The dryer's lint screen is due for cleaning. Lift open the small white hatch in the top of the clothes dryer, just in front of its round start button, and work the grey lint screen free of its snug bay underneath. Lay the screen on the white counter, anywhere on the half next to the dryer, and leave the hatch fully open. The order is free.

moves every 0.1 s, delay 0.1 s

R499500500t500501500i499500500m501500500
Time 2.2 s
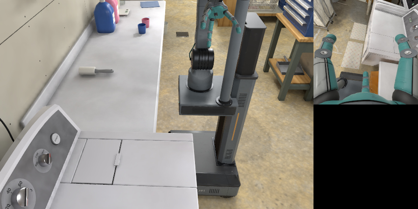C539 R556603481497558418406525521142t500418647i571541647m429541647e560587608

R496503497501501501500t500512500i490494500m510494500
R490507491503501503500
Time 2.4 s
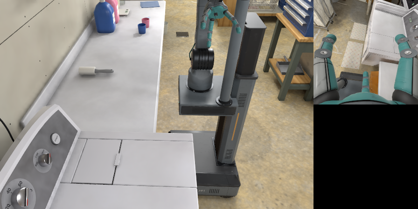C539 R556603481497558419406525521141t500422647i568539647m432539647e561587608

R483513483505502506500t500510499i491495499m509495499
R477519476507503508500t500507499i491495499m509495499
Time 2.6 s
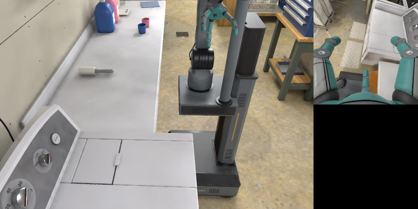C539 R554604479495560420405522523124t500430647i560535647m440535647e562586605

R473523472509503510500t500506500i490495500m510495500
R470525470509503510500t500506500i490494500m510494500
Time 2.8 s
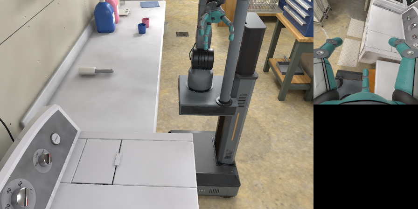C539 R549608475491563423405516525112t500434646i555532646m445532646e563583600

R469526469509503511500t500506500i489494500m511494500
R468526468509502511500t500507500i490494500m510494500
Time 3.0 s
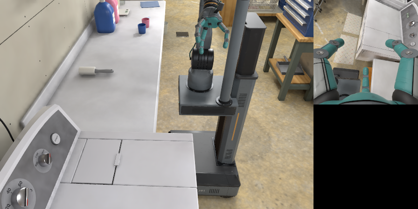C539 R544612470486567427404510527101t500438646i549528647m451528647e563580594

R468526468508502512500t500508500i490494500m510494500
R468525468508501512500t500508500i490494500m510494500
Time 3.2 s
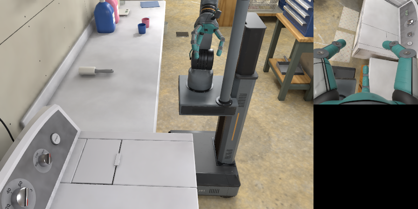C539 R539617465481569430404503528088t500443647i543525647m457525647e563578586

R468525468507500513500t500509500i490494500m510494500
R468526468507500513500t500509500i490494500m510494500
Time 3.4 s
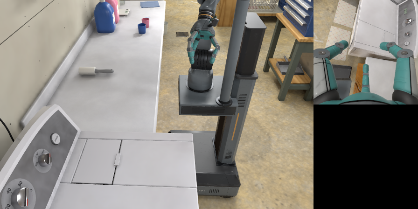C539 R534621460476571434404495529076t500448646i537521647m463521647e562576579

R468526468506499513500t500511500i490494500m510494500
R468526469506499513500t500512500i490494500m511494500
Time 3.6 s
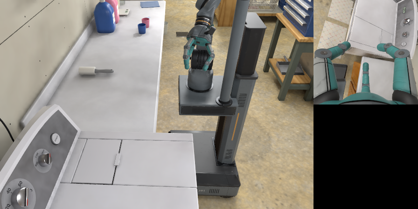C539 R529625455472572436405487528063t500454647i531518647m469518647e561575572

R467525469506499512500t500512500i489494500m511494500
R468525469506499512500t500512500i490494500m510495500
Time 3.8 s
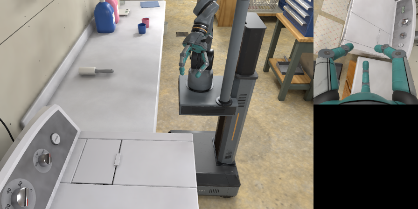C539 R523629450467572439406480527048t500462647i525515647m475514647e560574565

R468526469507499512500t500512500i495497500m505497500
R468526469507499512500t500512500i497498500m503498500
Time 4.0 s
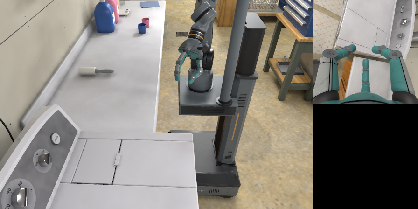C539 R518634446463572442407473525036t500469647i520512647m480512647e558574557

R468526469507499512500t500503499i495497498m505497498
R468526469508499511500t500509496i484491493m515491493
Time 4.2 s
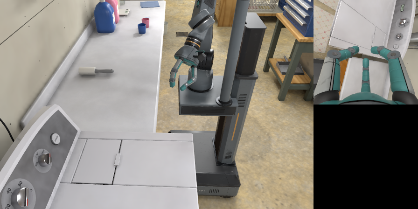C539 R512638441459572445409466523030t500475646i519511647m481511647e557574550

R468526470508499511500t500503499i496498498m504497498
R468527470509499511500t500511497i490494495m510494495
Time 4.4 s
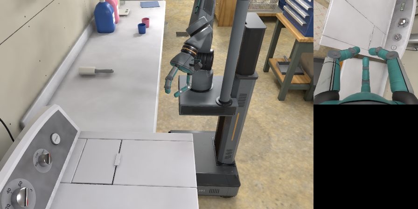C539 R507642436455573448411460521014t500479644i510506643m490506643e554575542

R468527470509500511500t500500503i508505504m492505504
R468528470510500510500t500501500i500500501m500500501
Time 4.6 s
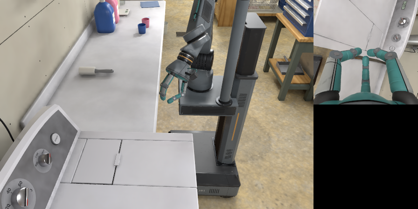C539 R502647431451573452413454518010t500483644i510506643m490505643e552577534

R469528470511501510500t500496502i509505504m491505504
R469528470512501510500t500498501
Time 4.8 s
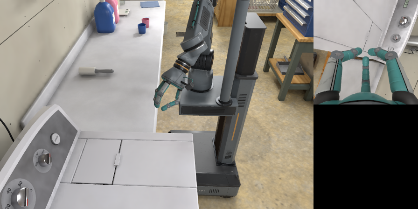C539 R496651426447573456416448515018t500481645i513508645m487508645e550580526

R470529470512502510500
R470530471513502510500
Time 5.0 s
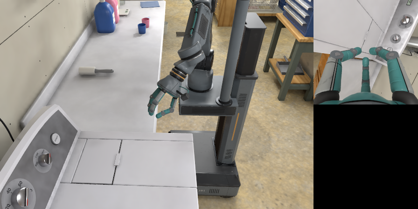C539 R491656422443573462419443512025t500479646i517510646m483510646e547583517

R470531472513502510500
R470531472514502510500
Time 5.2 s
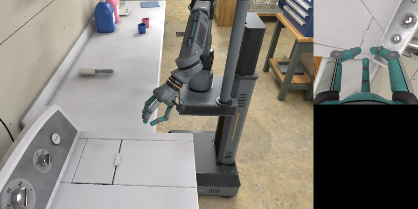C539 R486661417439573468422438508026t500479647i518510646m482510646e545588509

R471532472514502510500
R471533472514502509500
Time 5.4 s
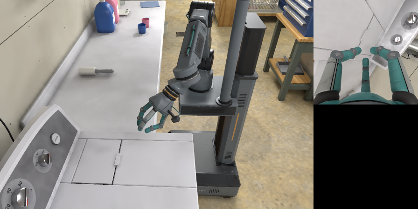C539 R481666413435572475425434504026t500479647i518510647m482510646e542594500

R473534474513502508500
R474533475513501508500
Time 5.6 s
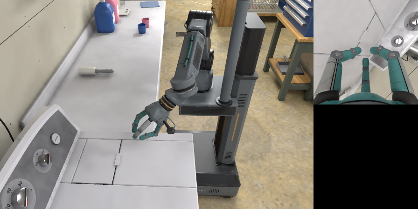C539 R477671409432571481428431499026t500479647i518510647m482510646e540601492

R478530479511501507500
R482524484508501505500
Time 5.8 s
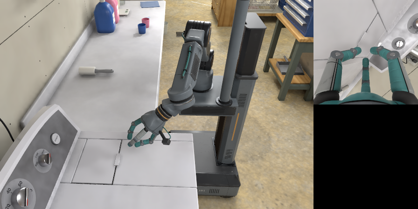C539 R473677405430570487430428494026t500479647i518510647m482510646e538609486

R488516490505501503500
R493508496503500502500
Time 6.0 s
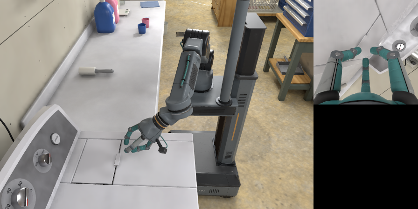C539 R470680403428569490432427492026t500479647i518510647m482510646e537614482

R497503499
hold
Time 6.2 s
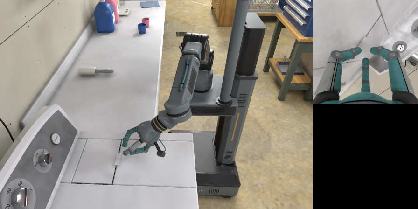C539 R469681403428568491432427491026t500479647i518510647m482510646e536615481

hold
hold
hold
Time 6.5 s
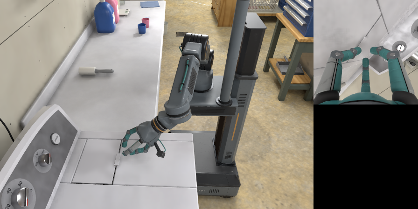C539 R469681403427568491432427491026t500479647i518510647m482510646e536615481

hold
R500498502
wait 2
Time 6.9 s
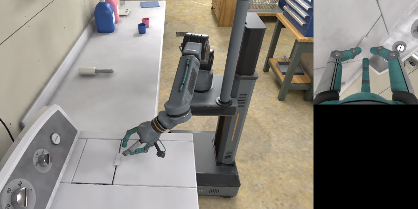C539 R469681403427568491432427491026t500479647i518510647m482510646e536615481

hold
R499499501
R495504501
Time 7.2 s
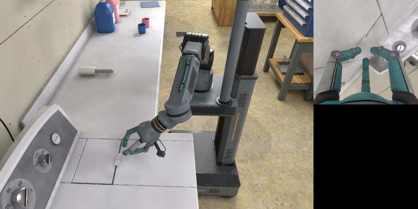C539 R469681403427568491432427491026t500479647i518510647m482510646e536615481

R490510500499501500500
R483518500
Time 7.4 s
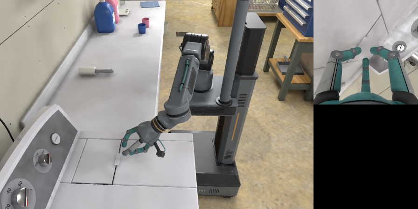C539 R468682403427568491432427491026t500479647i518510647m482510646e536616481

R478522500
R477519500
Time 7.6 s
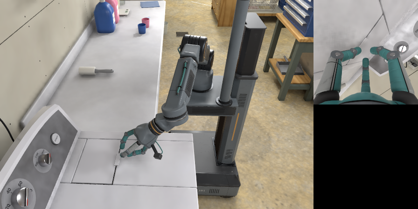C539 R465685403427568491432427492026t500479647i518510647m482510646e534618480

R479514500
R482507501
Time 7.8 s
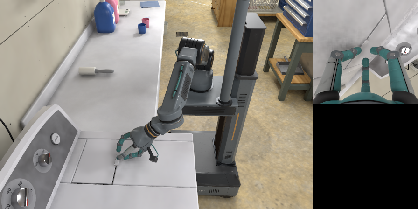C539 R461688403427568491432427492026t500479647i518510647m482510646e531620479

R485502501
R489498501
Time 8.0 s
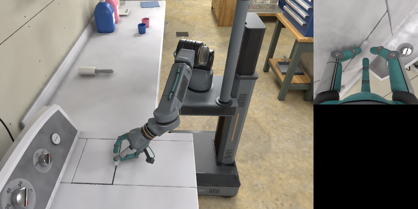C539 R459689403427568491432427492027t500479647i518511647m482510646e530621479

R492494501
R493491501499499501500
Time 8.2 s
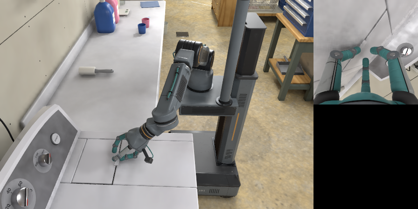C539 R459689403428568491432427492029t500476647i518510647m482510646e530621479

R493486502499498501500
R493479502498497502500t500506498
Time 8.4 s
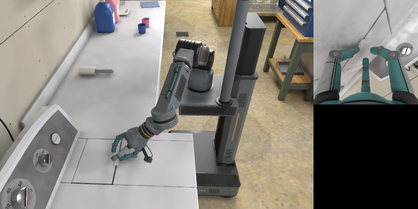C539 R458687403428568490432427492031t500472648i518510647m482510646e530620480

R492472503497496502500t500509497
R488464503496496503500t500511497
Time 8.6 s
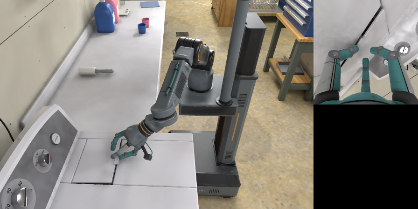C539 R458683403428568488433427491031t500472648i518510647m482510646e530618481

R482458504495495504500t500512497
R475454504494495504500t500512497
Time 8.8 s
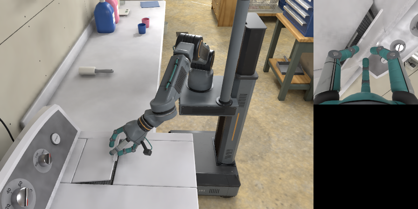C539 R457677403427567484434426492030t500474648i518510647m482510646e530615484

R467454505494495504500t500512496
R460456505493495504500t500509497
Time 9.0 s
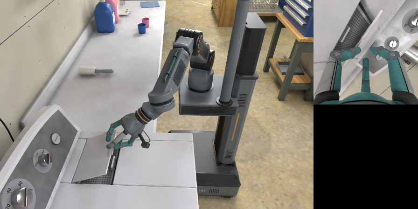C539 R453669403427565480435424492023t500483644i518510647m482510646e529611487

R455460505492495503500t500503500
R452464505491495502500t500497502
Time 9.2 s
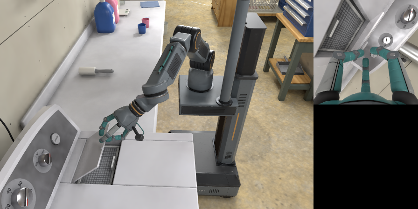C539 R446662404426563476437423493020t500489642i518511647m482510646e526609490

R449468506491495502500t500494504
R446474506490495501500t500492504
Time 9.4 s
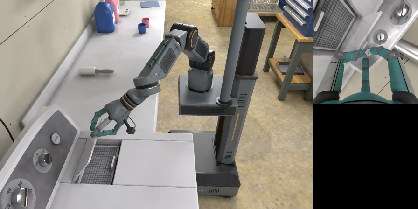C539 R439657405426561470437422496020t500488643i518511647m482510646e522609492

R444480506490495501500t500491504
R445487506490495500500t500490504
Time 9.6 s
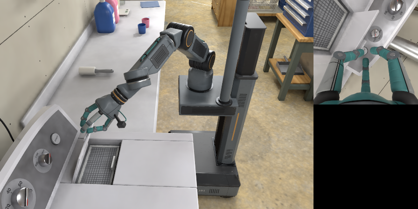C539 R431653405427559465438422498022t500486644i518511647m482510646e518610494

R449492506491496500500t500489504
R456497505492497500500t500489504
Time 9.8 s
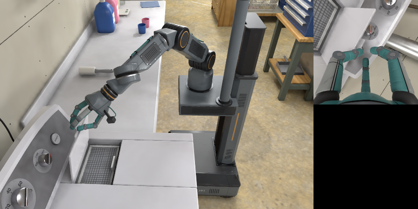C539 R422651406428557460438422501023t500484645i518511647m482510646e513612495

R464501505494498500500t500489504
R473502504496498500500t500489503
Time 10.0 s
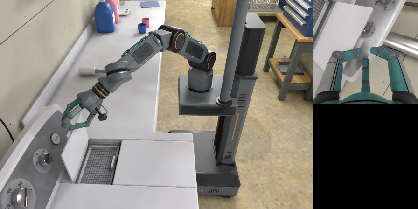C539 R416651407428555457438422503025t500481646i518511647m482510646e510614496

R481503503t500490503
R489502502t500490503
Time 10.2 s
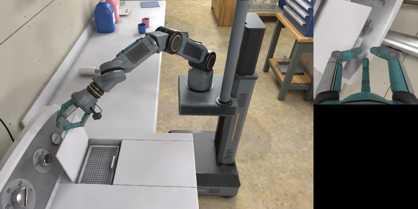C539 R413651407429554456438422504026t500480646i518511647m482510646e507616496

Rt500491503
hold
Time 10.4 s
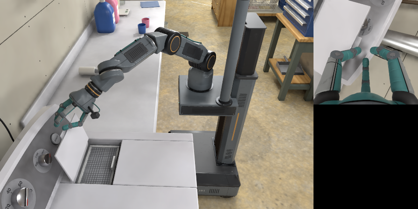C539 R412651407429554455438422504027t500478647i518511647m482510646e507616496

hold
hold
R496497501500500499500
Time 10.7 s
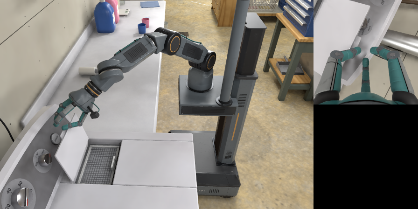C539 R412651407429554455438422504027t500478647i518511647m482510646e507616496

R497490501500500497500
R502487502499499493500
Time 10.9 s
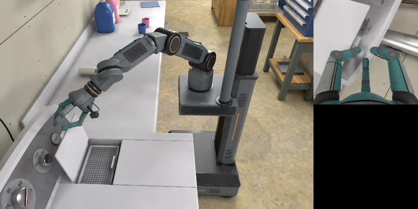C539 R411650407430555455437422504029t500475648i518511647m482510646e506617496

R512488502499498489500t500504500i496498500m504498500
R525494503498496484500t500512496i492496497m508496497
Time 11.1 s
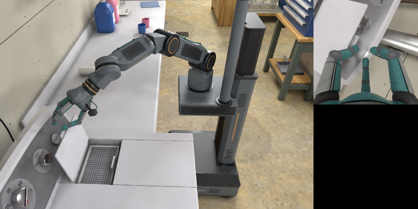C539 R412648407433558454433426504030t500473649i518510647m482510647e506617496

R534502503498495479500t500522491i482489490m518490490
R538512504497495476500t500507497i496497498m504497498
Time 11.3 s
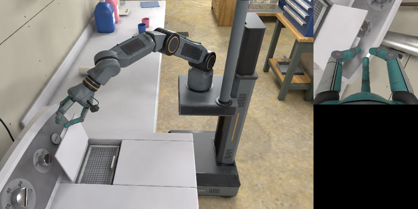C539 R417648408440564452426433503010t500485645i510506643m490506643e506615497

R538520504497495475500t500509496i491495495m509495495
R536526505497495474500t500496502i504503503m496503503
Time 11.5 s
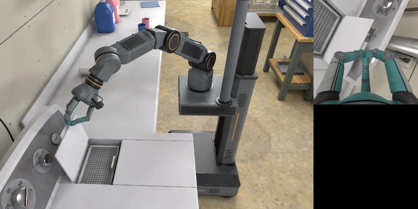C539 R423651408450570449418443502003t500489643i507504642m492504642e507613499

R534531505497494474500t500502499i496498499m504498499
R533534505497494474500t500493504i508505505m492505505
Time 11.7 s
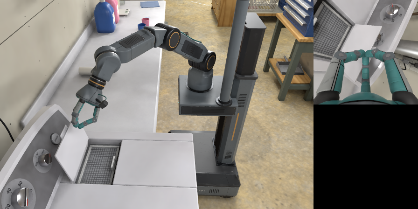C539 R429656408462575446411455501004t500488643i508504643m492504643e506612500

R533535505497494474500t500495503
R533536505498494474500
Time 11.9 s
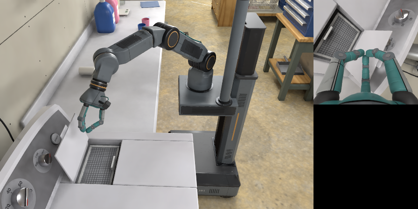C539 R435662408474579444405468499012t500485646i512506645m488507645e505612501

R533537505498494474500
R531540503497494474500
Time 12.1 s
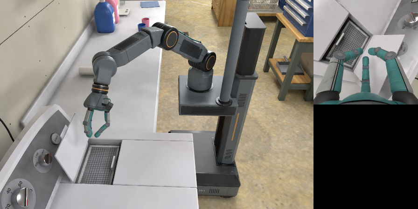C539 R440668409487580442402481496017t500484646i514508647m486508646e504613501

R528543502497494474500
R523546500497495474500
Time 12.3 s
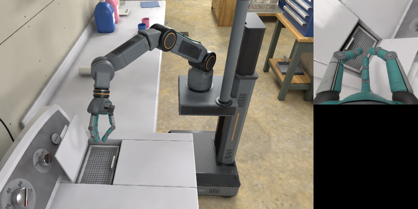C539 R446674408500580440400495493018t500483646i515508647m485508647e501616501

R517546499497495475500
R512542498498496480500
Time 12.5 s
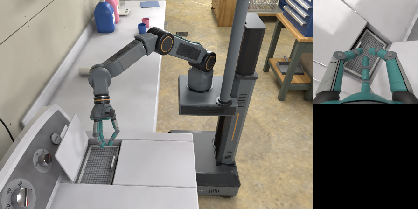C539 R449682408512578439401509491018t500483647i515508647m485508647e498621500

R508534498498497485500
R505522499
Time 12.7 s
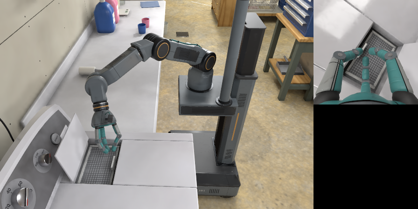C539 R451688407521576438402518489018t500483647i515508647m485508647e495626499

hold
hold
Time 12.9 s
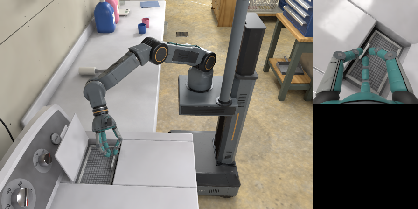C539 R451691407524575438403521488018t500483647i515508647m485508647e494629498

hold
hold
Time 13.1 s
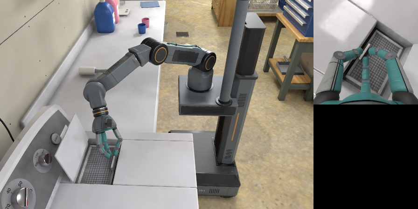C539 R451691407524574438403521488018t500483647i515508647m485508647e493629498

hold
R501505497500499500500
R502510493501499500500
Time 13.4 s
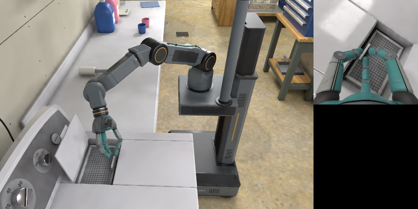C539 R451691407524574438403521488018t500483647i515508647m485508647e493629498

R502514491
R502513492
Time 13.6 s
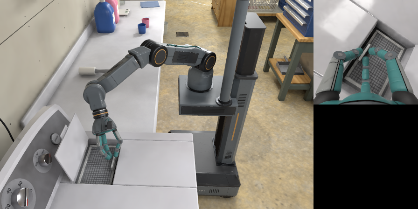C539 R452694405525575439403522487018t500483647i515508647m485508647e493632497

R500511495
R499508497
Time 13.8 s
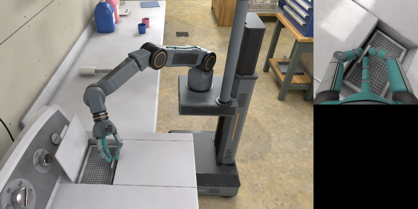C539 R452696404525575439403522487017t500484646i515508647m485508647e493634496

R499507499500501502500
R498505501500503503500
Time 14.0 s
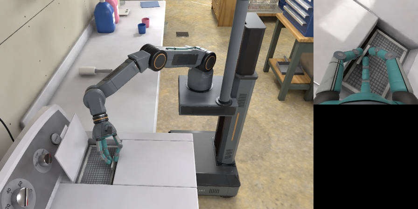C539 R451697404524575439403521488017t500484646i515508647m485508647e492635495

R498504501500504505500t500498501
R497504501500505506500
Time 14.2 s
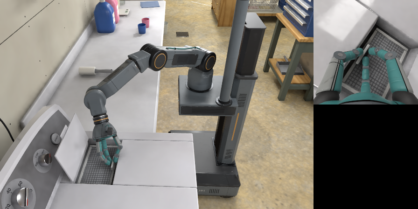C539 R451698404522576438402519489018t500484646i515508647m485508647e493633496

R497505502500505506500
R498504502500505506500t500504500i495498500m504498500
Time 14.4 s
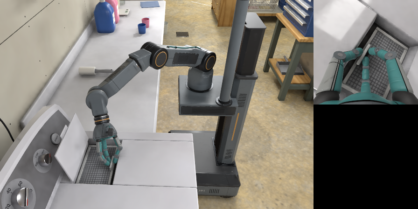C539 R450699404517576438402516492018t500483647i515508647m485508647e494631496

Rt500505500
Rt500499500i495497500m504498500
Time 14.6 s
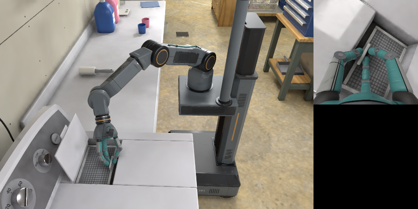C539 R450700404514577438401514495013t500486647i512508647m488507646e495629496

Rt500498500i500499500m504497500
R501500500m504497500
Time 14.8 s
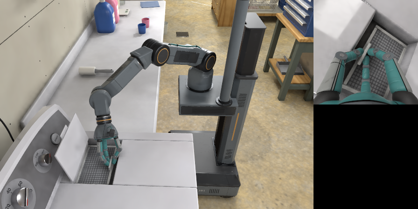C539 R449700404513577438401513495011t500485647i511507647m490507647e495629496

Rt500499500m505497500
Rm505496500
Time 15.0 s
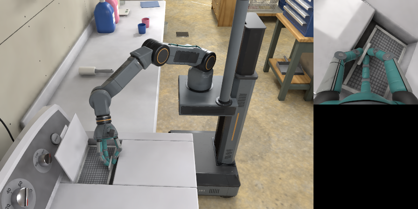C539 R449700404513577438401513495011t500485647i511507647m491506648e495629496

Rt500501500i498499499m502498499
Rt500510495i487492492m512491491
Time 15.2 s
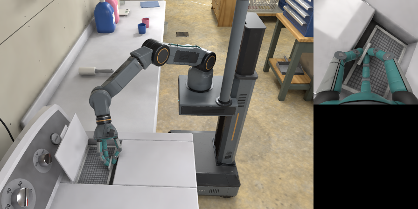C539 R449700404513577438401513495010t500485647i511507647m493506648e495629496

R503498501499501501500t500519490i476486483m523485481
R504496501499502503500t500525485i472483476m529481473
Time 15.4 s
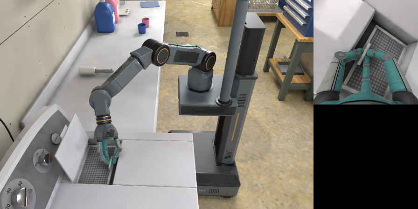C539 R449700404513577438401513495004t500486646i507505645m495505646e496629496

R506492502500503504500i474484478m527482475
R509489503500504505500
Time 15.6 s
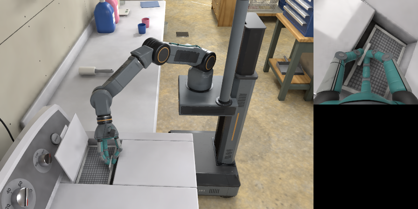C539 R450699404510577437401511497003t500487646i506506644m496506646e497626497

R510484503500505506500
R509481503500505506500t500522486
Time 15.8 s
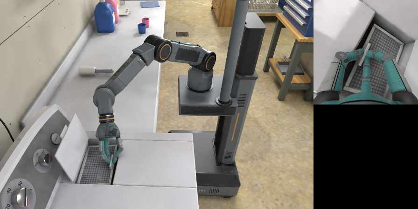C539 R451697405507577437400508499003t500488645i506506644m496506646e499623497

R507477502500504505500t500520488i478485481m524483478
R504474502t500515491i483488487m519486484
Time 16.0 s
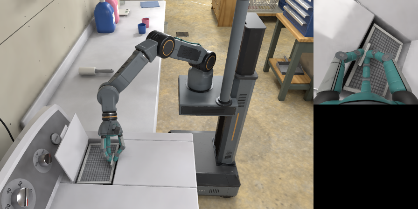C539 R453694405503578437400505502003t500488645i506506644m495506646e502619498

R503471501
R503469501t500518489i480486484m522484481
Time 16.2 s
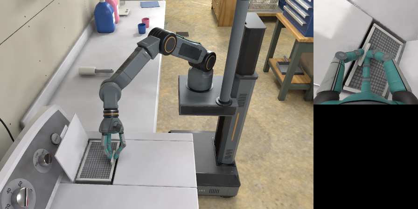C539 R453690405501578437400504503003t500487645i506506644m495505646e503616499

R504469502t500521488i478485481m525483478
R506473504t500523486i475483478m527482475
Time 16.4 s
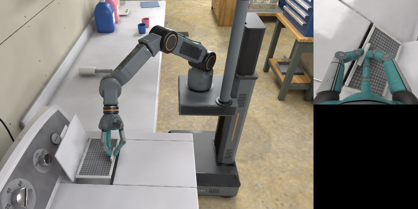C539 R453685405501578437400504503003t500487645i506505644m495505646e504614500

R506479504
R505487504
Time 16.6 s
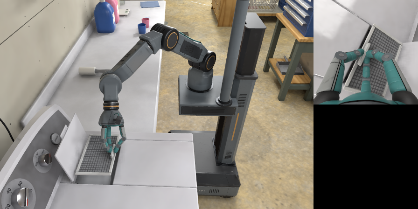C539 R454682405501578437400504503002t500487645i505505644m495505646e505612501

hold
hold
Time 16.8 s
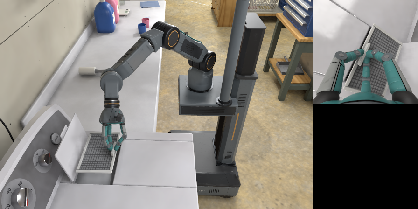C539 R455681406501578437400504503002t500487645i505505644m495505646e506612501

hold
hold
R504497511
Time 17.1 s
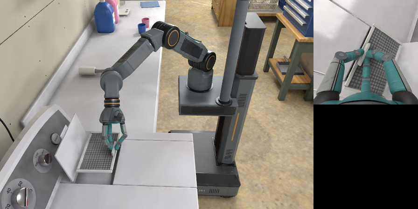C539 R455680406501578437400504503002t500487645i505505644m495505646e506611501

R507495523
R512492540498500500500
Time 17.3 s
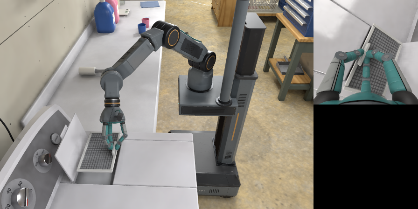C539 R456680408501578437400504503002t500487645i505505644m495505646e507609503

R514491554497500500500
R514492565496500500500
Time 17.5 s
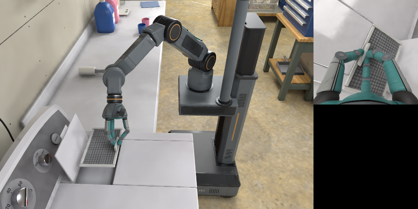C539 R458679415501577436400504503002t500487645i505505644m495505646e509603508

R513494571495501500500
R508498574495503500500
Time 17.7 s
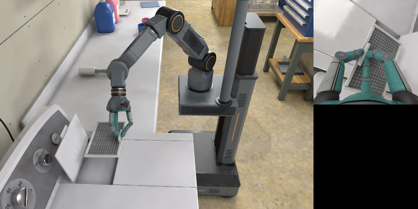C539 R460678426501575434400504503002t500487645i505505644m495505646e512596516

R505501575495505500500
R501504575496508501500
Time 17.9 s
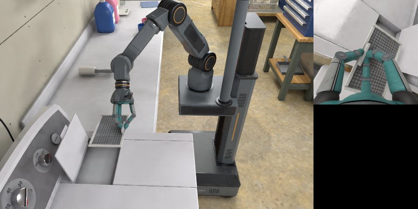C539 R462678438499573431400504505002t500487645i505505644m495505646e515591523

R500505574498510501500
R498508573500513501500
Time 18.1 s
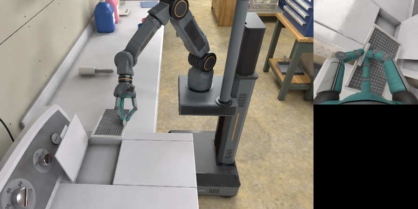C539 R462679449495571430401503510002t500487645i505505644m495505646e517587529

R495512572502515500500
R492517571504516500500
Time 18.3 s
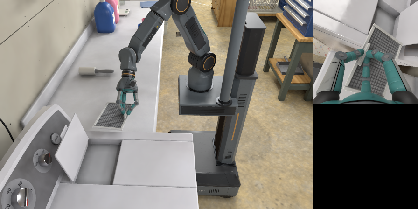C539 R461680461489571430402503518002t500487645i505505644m495505646e520585535

R489522569505517500500
R486528565506516499500
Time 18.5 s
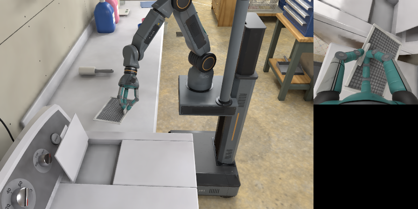C539 R460683472483573433404502527002t500487645i505505644m495505646e521583539

R483532562507515499500
R480537559506513499500
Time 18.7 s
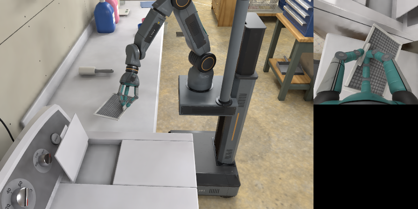C539 R457688482478575437406502535002t500487645i505505644m495505646e520583542

R480539555505511499500
R483541546504508499500
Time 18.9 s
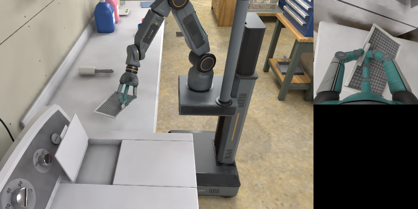C539 R454695491475577441409502541002t500487645i505505644m495505646e516585544

R486539535
R491535523
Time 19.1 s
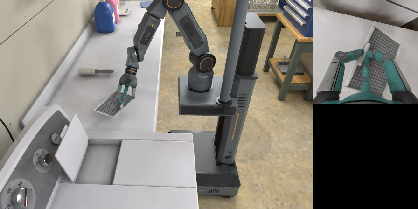C539 R452701498473578443410502544002t500487645i505505644m495505646e511587545

R494528514
R497521508
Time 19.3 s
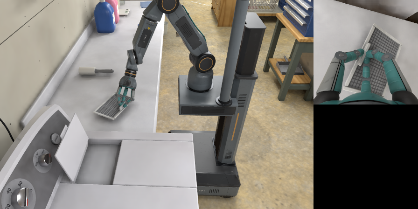C539 R451707500473578443411502545002t500487645i505505644m495505646e506590545

R498516505
R499513503
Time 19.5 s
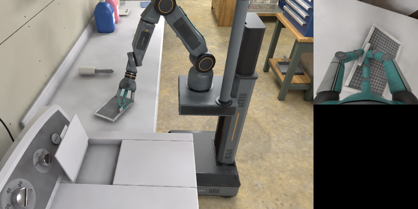C539 R450710501473578444411501545002t500487645i505505644m495505646e504591545

R499511502
hold
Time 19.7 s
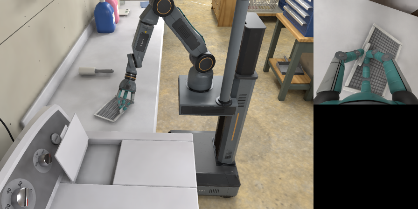C539 R450712502473578444411501545002t500487645i505505644m495505646e502593545

R500503501
hold
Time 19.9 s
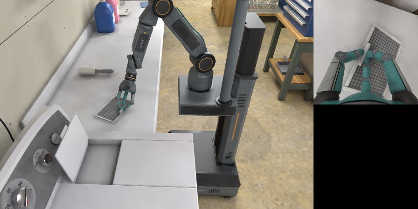C539 R450712502473578444411501545002t500487645i506505644m496505646e502593545

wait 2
Rt500512494i486491491m515490489
R501501501t500499500i499500500m501500500
R502500501t500498500i502501500m498501500
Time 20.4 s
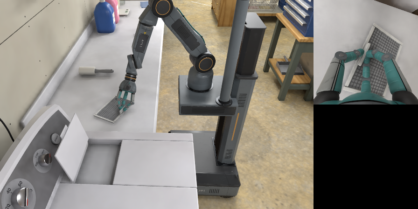C539 R450712502473578444411501545003t500487645i506505645m495505646e502593545

R503499501t500496500i503502500m496502500
R504494501t500490500i510505500m487506500
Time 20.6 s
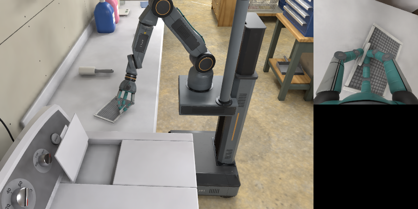C539 R450712502473578444411501545007t500485646i508507645m494507646e502593545

R504488503t500475500i521511501m477511500
R504478507t500481501i521510502m479510501
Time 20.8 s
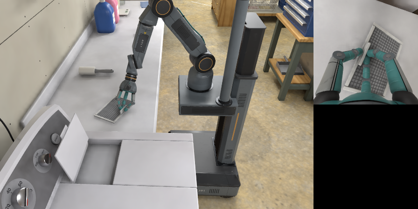C539 R451712502473578444411501545019t500479646i512509645m488509646e503592545

R505469512t500490500m485507500
R507457516t500499500m493503500
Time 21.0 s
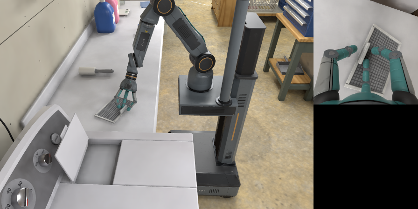C539 R451708503473578444411501545050t500464646i526516646m473516647e507589547

R509450519
R509447520
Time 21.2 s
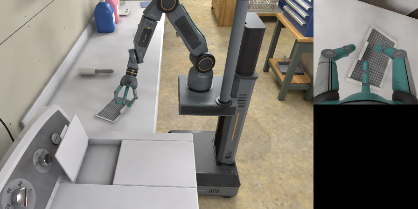C539 R453701505473578444411501545055t500464646i530518647m470518647e513585550

R508451519
R506460515i501500500
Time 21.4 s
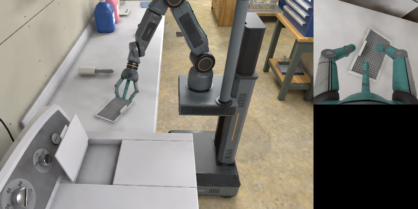C539 R454693508473578444411501545056t500464646i530518647m469518647e521581552

R505471511
R503482507
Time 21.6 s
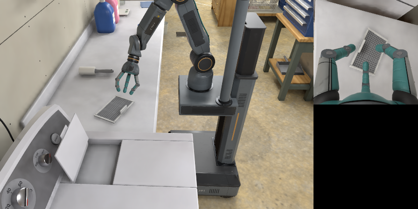C539 R455687511473578444411501545056t500464646i531518647m469518647e526579554

hold
hold
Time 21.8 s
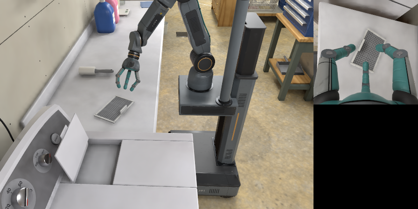C539 R456684512473578444411501545056t500464646i531518647m469518647e528579554

hold
hold
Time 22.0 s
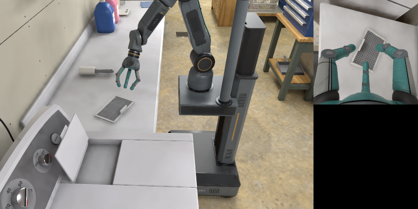C539 R456684512473578444411501545056t500464646i531518647m469518647e528579554

hold
hold
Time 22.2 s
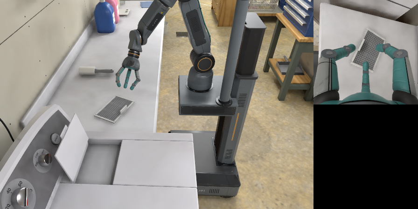C539 R456684512473578444411501545056t500464646i531518647m469518647e528579554

hold
hold
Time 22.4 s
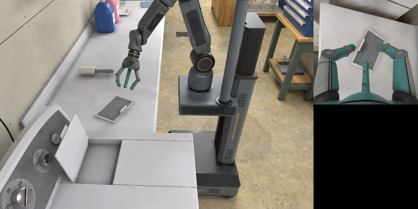C539 R456684512473578444411501545056t500464646i531518647m469518647e528579554

hold
hold
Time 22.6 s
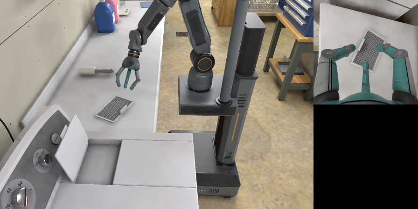C539 R456684512473578444411501545056t500464646i531518647m469518647e528579554

hold
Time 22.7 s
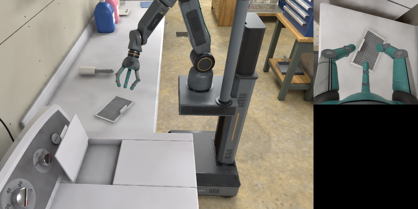C539 R456684512473578444411501545056t500464646i531518647m469518647e528579554

hold
hold
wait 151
done
